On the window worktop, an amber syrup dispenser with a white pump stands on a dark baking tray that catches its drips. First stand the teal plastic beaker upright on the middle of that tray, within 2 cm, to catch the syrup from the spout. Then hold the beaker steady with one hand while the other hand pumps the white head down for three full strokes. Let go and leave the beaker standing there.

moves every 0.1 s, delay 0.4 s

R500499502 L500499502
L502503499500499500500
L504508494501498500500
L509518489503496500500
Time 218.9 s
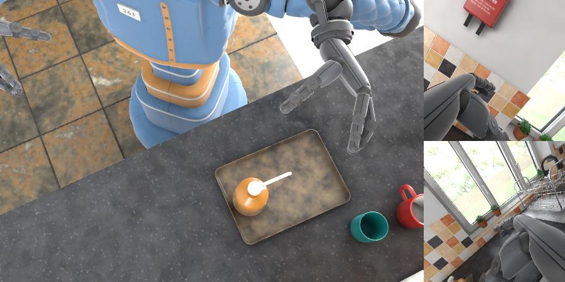C573 R410689348587534464463498407096t517487622i529606624m506607625r482607621e339738410 L542656304447528420418508557096t517513622i529394624m506393625r482393621e597699380

L516527486504492500500
L520534485505488500500
L522539487507486500500
L523541491508486500500
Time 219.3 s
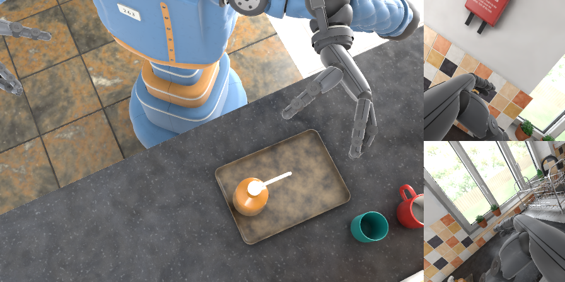C573 R410689349587534464463498407096t517487622i529606624m506607625r482607621e339738410 L543659302449529419417508555096t517513622i529394623m506393625r482393621e597701379

L523540495508485500500
L523540497508484500500
L524540499509484499500
L524541502509485499500e498520501
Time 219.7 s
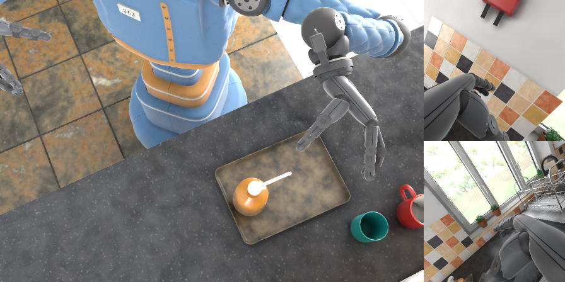C573 R410689349587534464463498407096t517487622i529606624m506607625r482607621e339738410 L553676295464537414408503540096t517513622i529394623m506393625r482393621e596711375

R499499501 L524541503508485500500
L524541504508485500500
L524541505508485500500
L524542506507487500500e499521511
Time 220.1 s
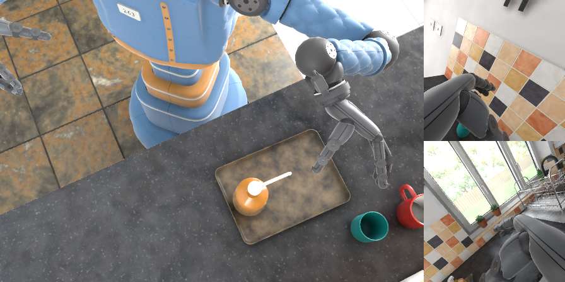C573 R410689349587534464463498407096t517487622i529606624m506607625r482607621e339738410 L564695293485548414402500517096t517513622i529394623m506393625r482393621e594722372

L524542507506489500500e499521514
L523543507504492500500e497529519
L523543506e494536525
L523543505e492536530
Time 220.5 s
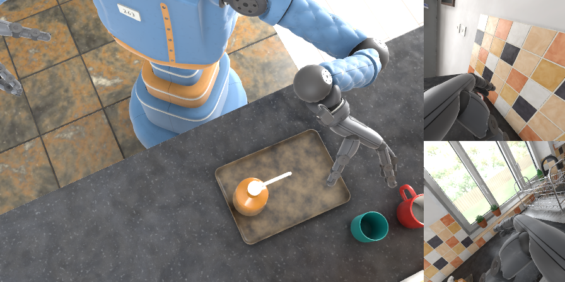C573 R410689348587534464463498407096t517487622i529606624m506607625r482607621e339738410 L575714294504558419400499495096t517513622i529394623m506393625r482393621e593733374

L522544505e491531530
L518540502e493523525
L513535499e494515517
L508526497
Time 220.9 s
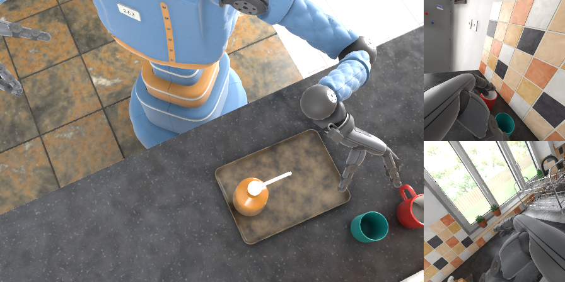C573 R410689348587534465463498407096t517487622i529606624m506607625r482607621e339738410 L586734296511562422401500486096t517513622i529394623m506393625r482393621e591746383

L504518496
L501510497
hold
L500499501
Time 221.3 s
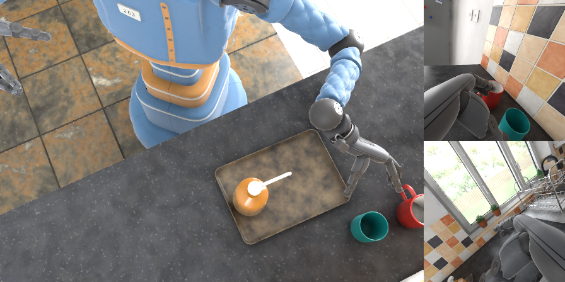C573 R410689348587534464463498407096t517487622i529606624m506607625r482607621e339738410 L594752296511562422401500486096t517513622i529394623m506393625r482393621e588757395

hold
hold
hold
L499498502
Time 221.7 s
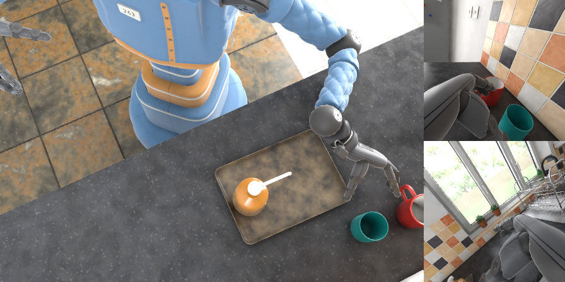C573 R410689348587534464463498407096t517487622i529606624m506607625r482607621e339738410 L595756295511562422401500486096t517513622i529394623m506393625r482393621e587759396

L499497502
L499497502
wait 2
L501505495t500498501i500502501m500503500r500503500
L502514488t500496501i500504501m500505500r500505500
L504523479500499499500m500505500r500505500e499498488
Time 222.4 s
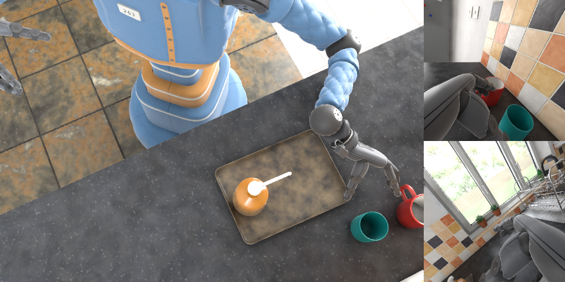C573 R410689348587534464463498407096t517487622i529606624m506607625r482607621e339738410 L595756295511562422401500486096t517513622i529394623m506393625r482393621e587759396

L505528472t500496501i499505501m500505500r500505500
L505526472t500492501i499506500m500505500r500505500
L504521476m500505500r500505500
L503514482i500504500m500505500r500505500
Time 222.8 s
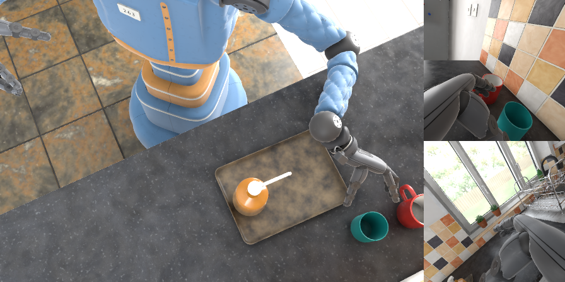C573 R410689348587534464463498407096t517487622i529606624m506607625r482607621e339738410 L595760291511562422401500486096t517510623i529397624m506397625r482397621e587760395

L502509488t500497500i500505500m500505500r500505500
L501504495t500497500i500505500m500505500r500505500
Lt500497500i500504500m500505500r500505500
Lt500497500i500505500m500505500r500505500
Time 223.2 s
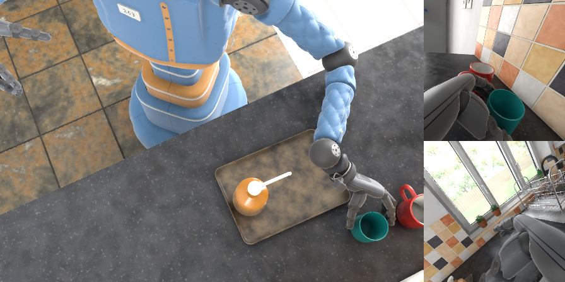C573 R410689348587534464463498407096t517487622i529606624m506607625r482607621e339738410 L597772279512562422401501485082t517502624i528404625m506402625r483403621e584760387

Lt500497500i500505500m500505500r500505500
Lt500497500i500505500m500505500r500505500
Lt499497500i500505500m500505500r500505500
Lt499497500i500505500m500505500r500505500
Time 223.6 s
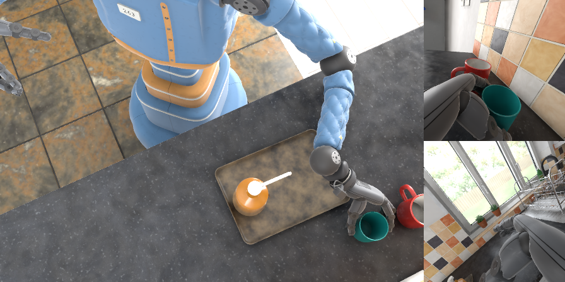C573 R410689348587534464463498407096t517487622i529606624m506607625r482607621e339738410 L598774276512562422401501485074t517499624i528409625m506409624r483409621e583761385

Rt502501501i500501499 L499498501t500502500i500505500m500499500r500505500
Rt527518503i501510496m500506499r500502499 Lt500499500i500501500m500501500r500504500
Rt554547493i502519490m500519496r499511496 Lt500496500
Rt558576474i504531478m500530490r498524488
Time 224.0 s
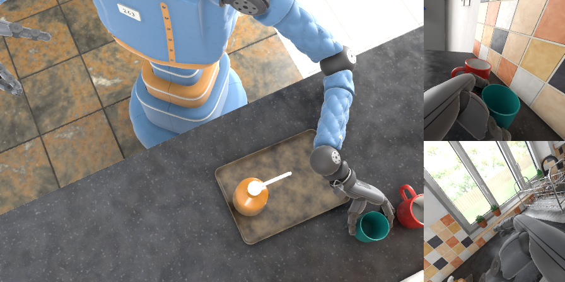C573 R410689348587534464463498407096t517487622i529606624m506607625r482607621e339738410 L598774276512562422401500485065t517496624i527415625m506414625r484415621e583761385

Rt528590456i503528477m500536481r497528483 Lr500501500
Rt493574458i502518483m500523485 Lt500496500i500502500m500502500
Rt479544474r499513490
Rt484517491i500501499m500503497r499507494
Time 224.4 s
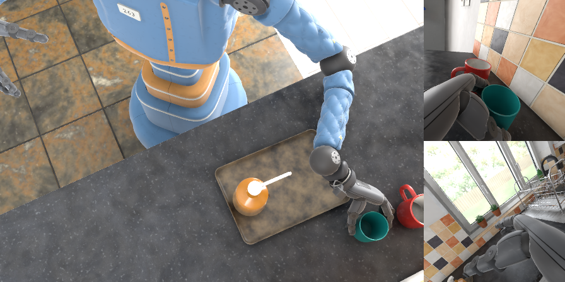C573 R410689348587534464463498407089t557513622i530619617m506619623r481613619e339738410 L598774276512562422401500485065t517497624i527416625m506414625r484419621e583761385

Rt494500504i499494506m500486510r500498501
Rt492491512i498487512m500432518r504458520
Rt485484517i497476519m500397486r508411505
Rt476483513i498479515m500411452r508404461
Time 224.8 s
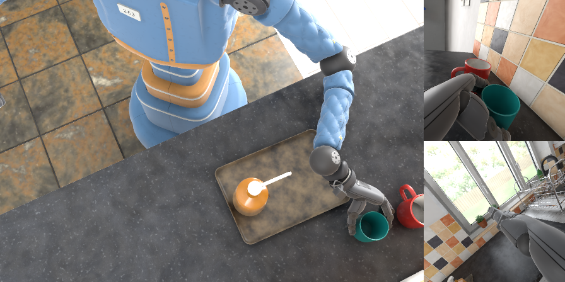C573 R410689348587534464463498407030t566599576i533642597m506648606r479640602e339738410 L598774276512562422401500485065t517496624i527416625m506414625r484419621e583761385

Rt480486508m500457442r504438443
Rt487492502i499491505
Rt496495502i499493503
Rt498498501m500500496r500500494
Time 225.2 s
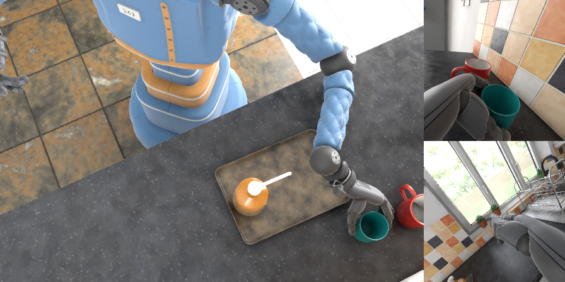C573 R410689348587534465463498407000t553589589i531625613m506562614r485576618e339738410 L598774276512562422401500485065t517496624i527416625m506414625r484419621e583761385

Rr500501495 Lt500492501i500504500m500502500
Rt499499501 Lt501487500i500506499m500504499r500502500
R503498503t499500500 L500495501500501500500t501486500i500507500e503496499
R510497505 L500488502500502500500m500505500e505493499
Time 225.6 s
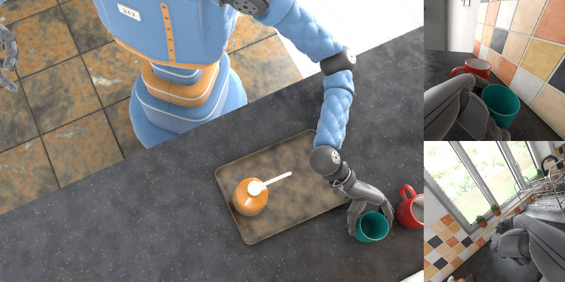C573 R410689348587534464463498407000t537578594i530611620m506540566r487537564e339738410 L598774276512562422401500485065t517496624i527416625m506414625r484419621e583761385

R521497505500498501500t500500499 L498477503500504500500m500505500r500502500e507490501
R533499503501495502500 L494465505500509500500i500507500e511487505
R542503498502493503500 L490458508500513500500e513486509
R547507493503491504500 L484458514500516500500e511490514
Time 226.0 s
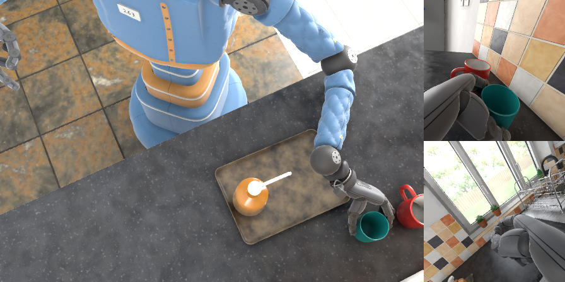C573 R411689349587534464463498407000t535577595i530610620m506540565r487538559e339738410 L598773276511562422401501486063t517495624i527417625m506415624r484419621e584760385

R548510489503490504500 L479462521500517500500e507496519
R547512487503489504500 L476470528500517500500e503503523
R545514486503489505500 L475479532500517500500e501508528
R545515484504489505500 L475489535500518500500e497512532
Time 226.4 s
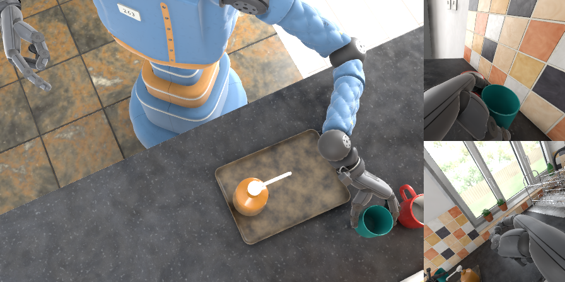C573 R427690348588538473471499404000t535578594i530610620m506540564r487538559e345735400 L594758279499562422400500501063t517495624i527417625m506415625r484419621e588755387

R545515482504489504500 L476498536500518500500e493515537
R544516482503490504500e523490484 L478507536499517501500e489515541
R543518482502490504500e515479487 L478515533499517501500
R542518481502491504500e519483486 L477524529500518500500
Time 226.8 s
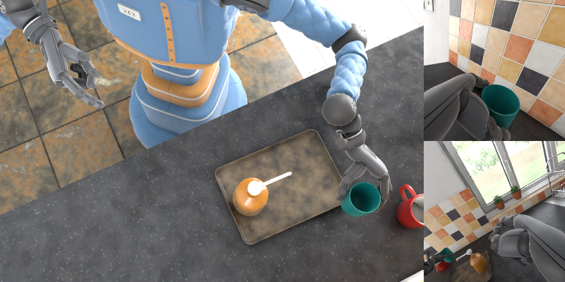C573 R448696342588546490487503401000t535577594i530610620m506540564r487538559e357733388 L583747291479562425404501528063t517495624i527417625m506415625r484419621e590756398

R541519480502494502500e529494486 L476531521500518500500
R542520481e534503488 L475537511500517500500
R541520482500500500500e534506490 L473535503500516500500
R541521482e533502491 L470526495500513501500
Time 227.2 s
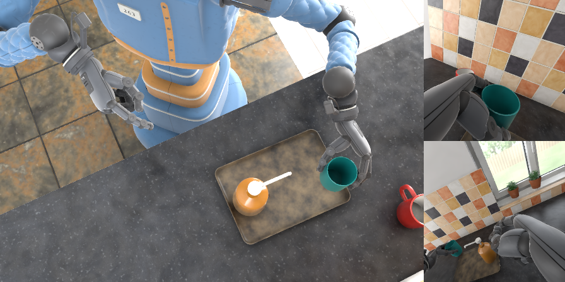C573 R468704334585552507503508400000t535577594i530610620m506540564r487538559e368728380 L573752306459562433415501552063t517495624i527417625m506415625r484419621e586762416

R541521481e527491492 L470515490500510500500
R541521482e524480492 L474507491
R540522483e526476493 L480502493500501500500
R539523484e530477495 L485500495
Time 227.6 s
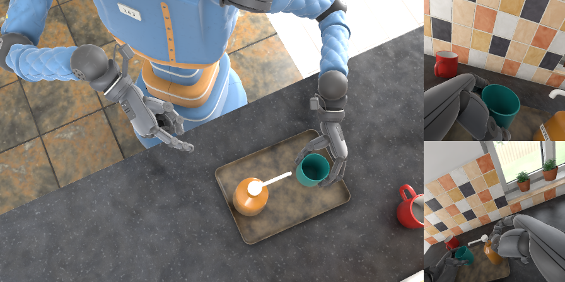C573 R487714325584553512508510401000t535577594i530610620m506540564r487538559e382727374 L561767310444562445430501572063t517495624i527417625m506415625r484419621e582764428

R536522486e532480497 L489502497
R531520489e532484498 L491505498
R525517493e527488500 L494505499
R517512497e519493501 L497502500
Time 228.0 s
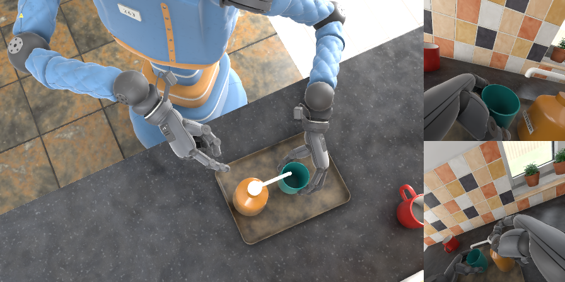C573 R505725317584553512508510401000t535577594i530610620m506540564r487538559e394720370 L550771306440562449435501576063t517495624i527417625m506415625r484419621e581766423

R510507499e513498501
R504503500 Lt499486499r500502500
hold
L499500502
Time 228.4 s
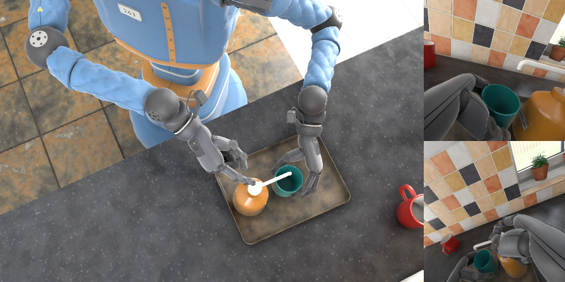C573 R519734312584553511507509401000t535577594i530610620m506540564r487538559e407713369 L547773304441562449435501576063t517495624i527417625m506415625r484419621e579769420

hold
hold
hold
R498497503
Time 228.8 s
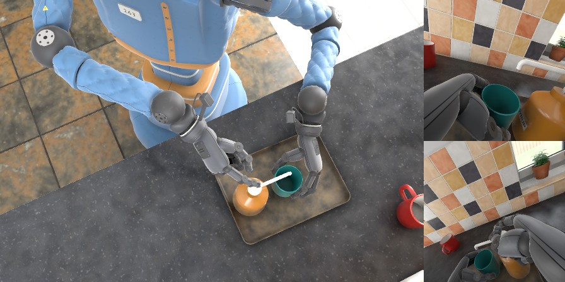C573 R521736312584553511507509401000t535577594i530610620m506540564r487538559e410712369 L547773304441562448435501576063t517495623i527417625m506415625r484419621e579769420

hold
R499497502
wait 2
R499500502
R498506501
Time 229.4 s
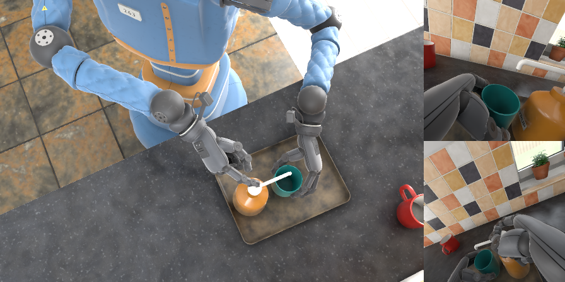C573 R520735312584553511507509401000t535577594i530610620m506540564r487538559e410712369 L547773305441562448435501576063t517495623i527417625m506415625r484419621e579769420

R497513500
R497516500
R498517501
R499517502
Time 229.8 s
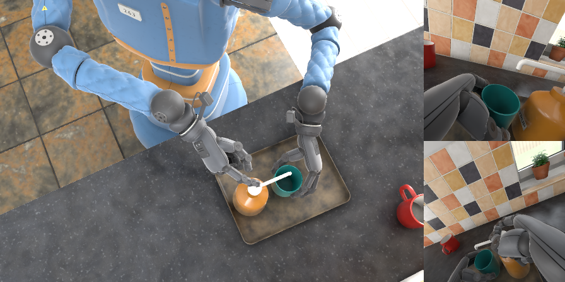C573 R520736312584553511507509401000t535577594i530610620m506540564r487538559e410712369 L547773305441562448435501576063t517495623i527417625m506415625r484419621e579769420

R499518503
R498518503
R498518503i500498501 Lt501486500m500505499
R498517502
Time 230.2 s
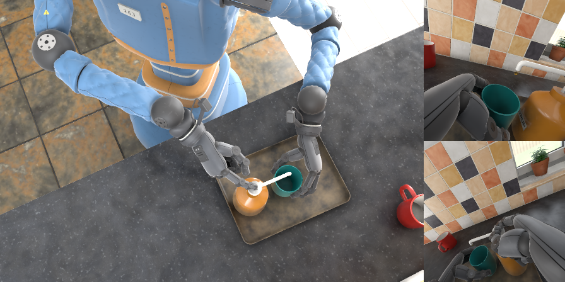C573 R520743311584553511507509401000t535577594i530610620m506540564r487538559e409716369 L547773305441562448435501576063t517495623i527417625m506415625r484419621e579769420

R497517500i500497502
R497517499i500495502
Ri499494503
Ri499493503
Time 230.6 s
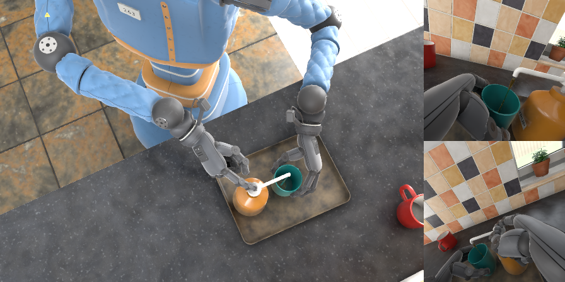C573 R520746312585551509508505400000t535577594i530614619m506540564r487538559e409720370 L547773305441562449435501576063t517495623i527417625m506415625r484419621e579769420

Ri499492503
Ri499492503
R498513500i499491504
R498504500i499490504
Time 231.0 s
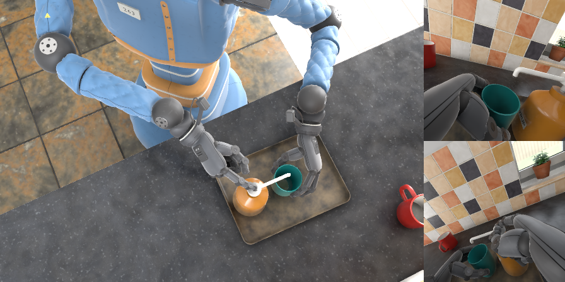C573 R520747312586551508509502400000t535577594i530614619m506540564r487538559e409721370 L547773305441562449435501576063t517495623i527417625m506415625r484419621e579769420

R498493501i499490504
R498485502i499492503
R498482503i499493502
R500486502
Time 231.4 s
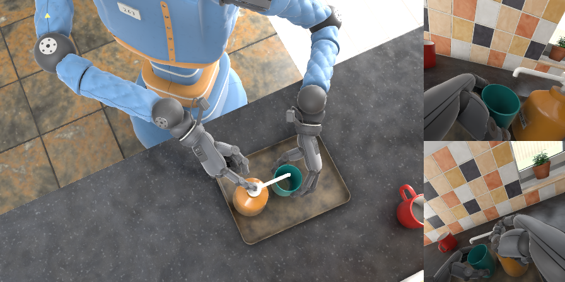C573 R520746312585551508508502400000t535577594i530613620m506540564r487538559e409721370 L547773305441562449435501576063t517495623i527417625m506415625r484419621e579769420

R501492500i500499500
R500502500i500504498
R499511502i501505498
R499520503i500505498
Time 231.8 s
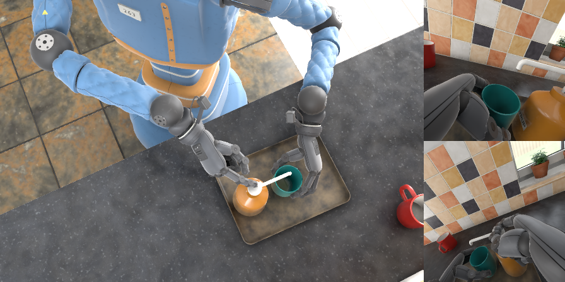C573 R519740312584553510507508401000t535577594i529605623m506540564r487538559e409716369 L547773304440562449435501576063t518495623i527417625m506415624r484420621e579769420

R498524503i500502499
R498522503i500501500
R497519501
Ri500499501
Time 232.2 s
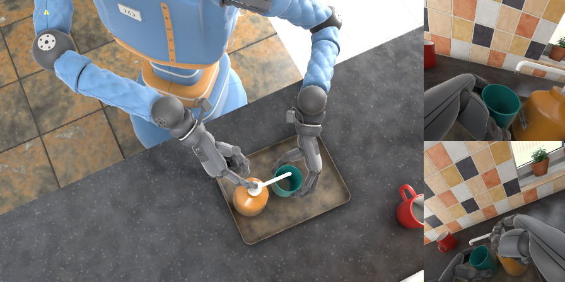C573 R520743312584553511507509401000t535577594i529608621m506540564r487538559e409716369 L547773305441562449435501576063t517495623i527417625m506415624r484420621e579769420

R497514499
R497505499i500497502
R497494499
R498486499i500496501 Lt499486500i500507499
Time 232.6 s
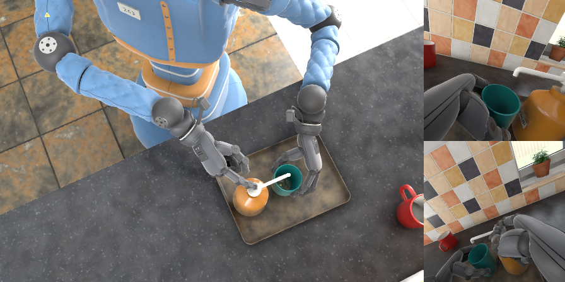C573 R520746313585551509509504400000t535577594i530612619m506540564r487538559e409720370 L547773305441562449435501576063t517495623i527417625m506415624r484420621e579769420

R498483500i500499500
R499486500
R500492500i500501500
R500502501
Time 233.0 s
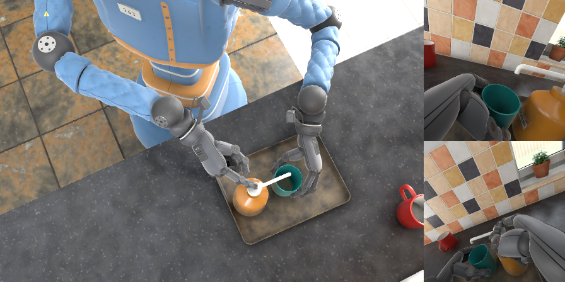C573 R520744312585552510508506400000t535577594i530610621m506540564r487538559e409719370 L547773305440562449435501576063t518495623i527417625m506415624r484420621e579769420

R500511502
R499520503
R498524503i500501499
R498522503
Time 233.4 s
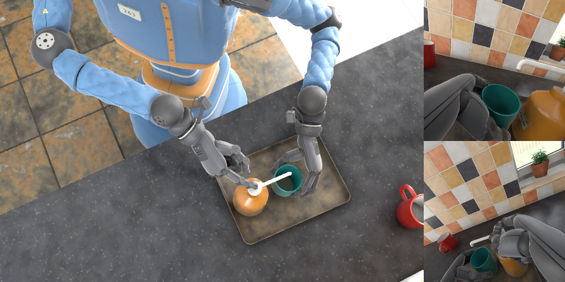C573 R520740311584553511507509401000t535577594i530610621m506540564r487538559e409715369 L547773305440562449435501576063t517496623i527417624m506415624r484420621e579769420

R498518502
R497517500i500496502
R497514499i500496502
R497504499i499495502
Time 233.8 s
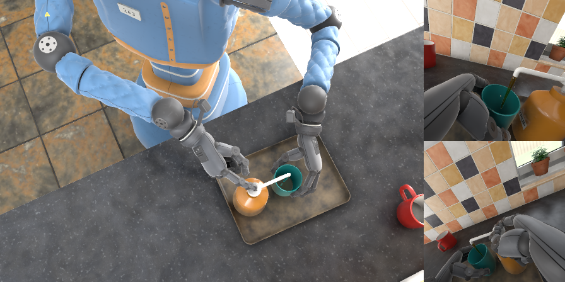C573 R520746312585552510508506401000t535577594i530613619m506540564r487538559e409719370 L547773305441562449435501576063t517495624i527417624m506415624r484420621e579769420

R497493499i499493503
R498484500i499493503
R498479501i499493503
R498479503i499494502
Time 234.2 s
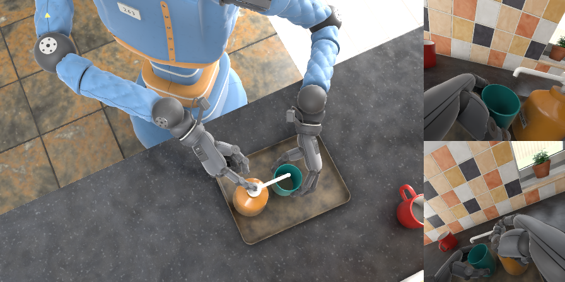C573 R520746313585551509508503400000t535577594i530615619m506540564r487538559e409721370 L547773305440562449435501576063t517496624i527417624m506415624r484420621e579769420

R499483503i500499500
R499490502i500503499
hold
hold
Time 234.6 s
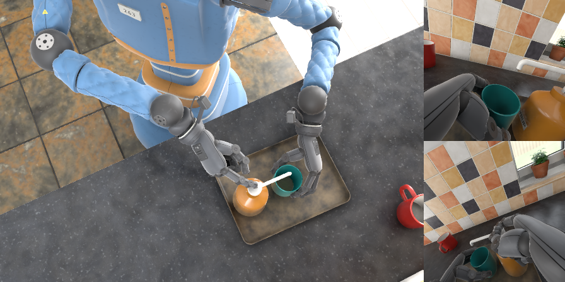C573 R520739312584553510507508401000t535577594i529608622m506540564r487538559e409716369 L547773305440562449435501576063t517496624i527418624m506416624r484420621e579769420

hold
L499498501
hold
hold
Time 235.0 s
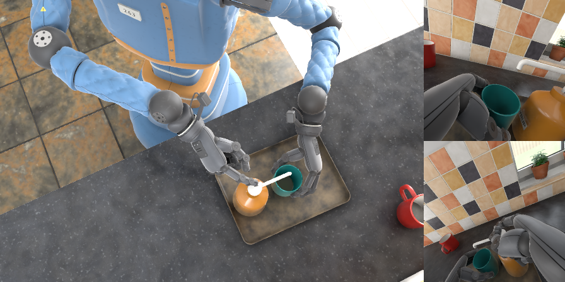C573 R519736312584553511507509401000t535577594i529609621m506540564r487538559e409713369 L547773305440562449435501576063t517496624i527417624m506416624r484420621e579769420

hold
R496493505 Lt500491500i500503500m500502500
R491488508 Lt500499500i500501500m500501500r500501500
R485483514 Lt500501500i500499500m500499500r500499500
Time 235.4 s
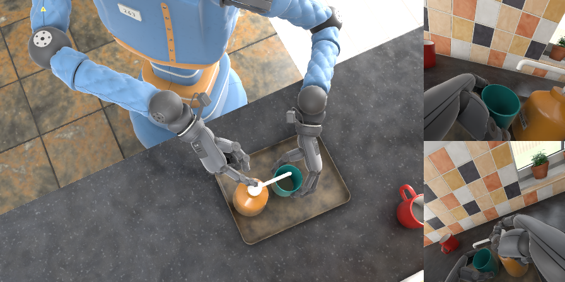C573 R519736312584553511507510401000t535577594i529609621m506540564r487538559e409713369 L547773305440562449435500576063t517496624i527418624m506415624r484420621e579769420

R479480520 Lt500501500i500499500m500498500r500498500
R473480525 Lt500502500i500498500m500497500r500497500
R470482527e465485504 Lt500502500i500497500m500497500r500497500
R469485528e464480507 Lt500506500i501489500m500492500r499490500
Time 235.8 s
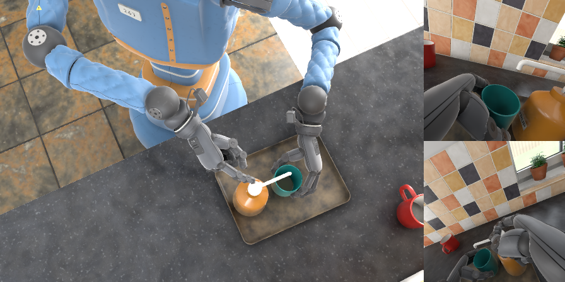C573 R517733314584553511507509401000t535577594i529609621m506540564r487538559e406711369 L547773305440562449435500576064t517497623i527417624m506415624r484420621e579769420

R470487528e465482509 L501498502t500510500i501488501m500487500r499485500
R474490525 L507496507t500513498i501486500m500484500r498479500
R479493520 L514492514i501491500m500487500r499486500
R485495515 L522484522i501494499
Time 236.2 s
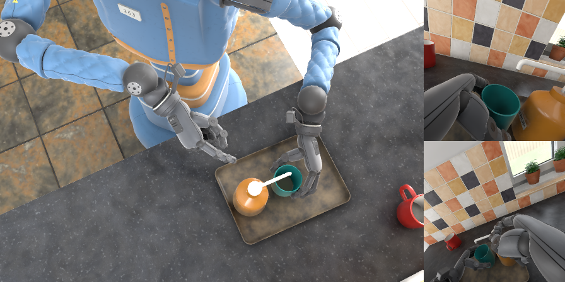C573 R505725324584553510506509401000t535577594i529609621m506540564r487538559e392706370 L547773305440562449435500576070t516499623i527414624m506412624r484417621e579769420

R490497511 L529477527i501495499r500496499
R494498507 L532471529
L531467529r500498500
L526468525
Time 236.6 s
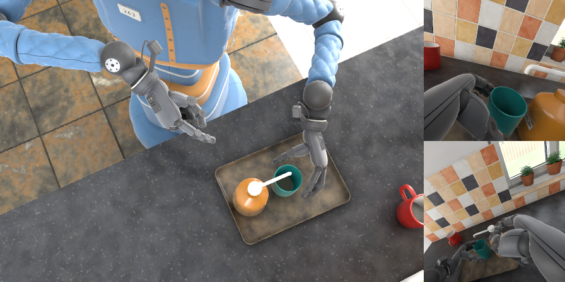C573 R495722334584553510507509401000t535577594i529609621m506540564r487538559e379701374 L551771308440562449435500576096t516512622i529398625m506395625r482396621e580767424

L520471520e502488513
L514477514e498500504
L510484510e497503500
L505491506
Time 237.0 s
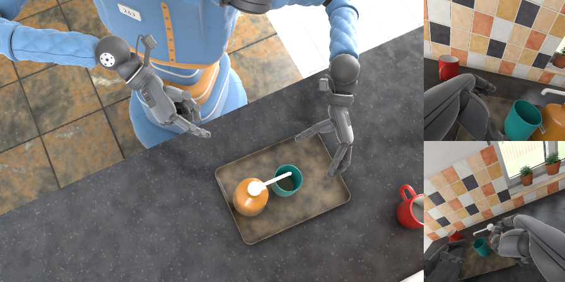C573 R493721336584553511507509401000t535577594i529609621m506540564r487538559e376701375 L566758320441562449435501576096t516513621i529395624m506393625r482393621e584756437

hold
hold
hold
hold
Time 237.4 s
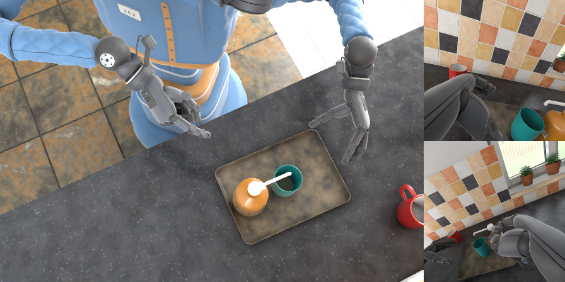C573 R493721336584553511507509401000t535577594i529609621m506540564r487538559e376701375 L572750326440562449435500576096t516513621i529395624m506393625r482393621e584754440

hold
hold
hold
hold
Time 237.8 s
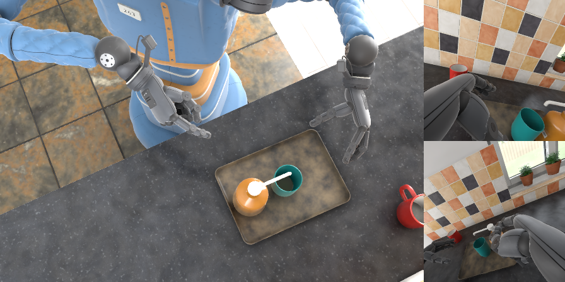C573 R493722336584553511507510401000t535577594i529609621m506540564r487538559e376701375 L572750326440562449435500576096t516513621i529395624m506393625r482393621e584754441

hold
hold
hold
hold
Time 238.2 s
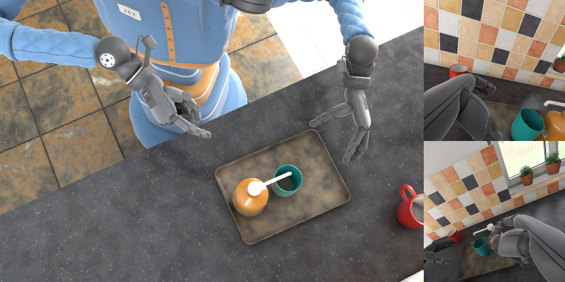C573 R493722336584553511507509401000t535577594i529609621m506540564r487538559e376701375 L572750326440562449435500576096t516513621i529395624m506393625r482393621e584754441

hold
hold
hold
hold
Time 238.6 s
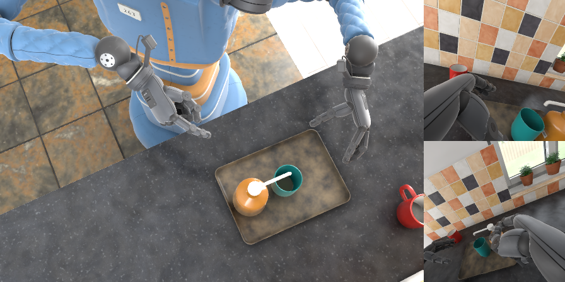C573 R493722336584553511507509401000t535577594i529609621m506540564r487538559e376701375 L572750326440562449435500576096t516513621i529395624m506393625r482393621e584754441

hold
hold
hold
hold
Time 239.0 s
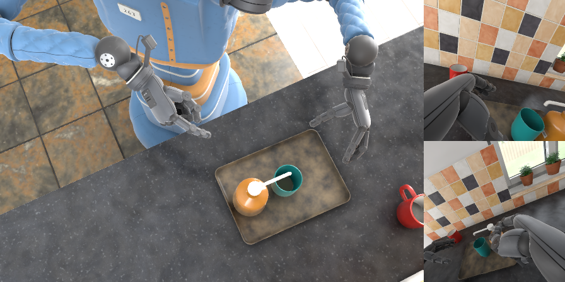C573 R493722336584553511507509401000t535577594i529609621m506540564r487538559e376701375 L572750326440562449435500576096t516513621i529395624m506393625r482393621e584754441

hold
hold
hold
hold
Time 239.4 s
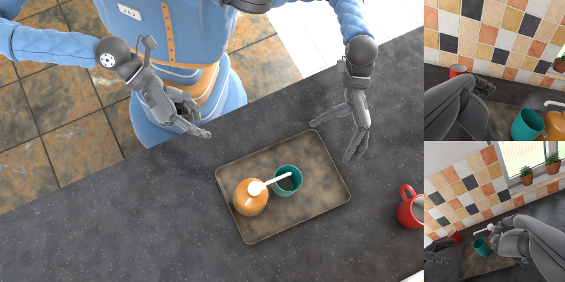C573 R493722336584553511507509401000t535577594i529609621m506540564r487538559e376701375 L572750326440562449435500576096t516513621i529395624m506393625r482393621e584754441

hold
hold
hold
hold
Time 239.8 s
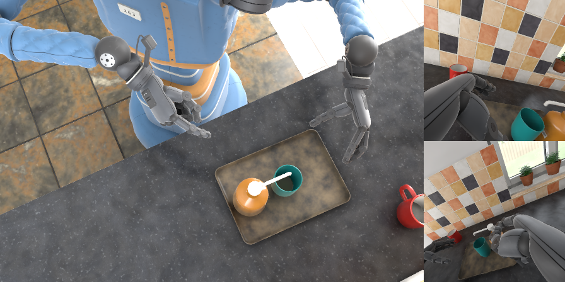C573 R493722336584553511507509401000t535577594i529609621m506540564r487538559e376701375 L572750326440562449435500576096t516513621i529395624m506393625r482393621e584754441

done
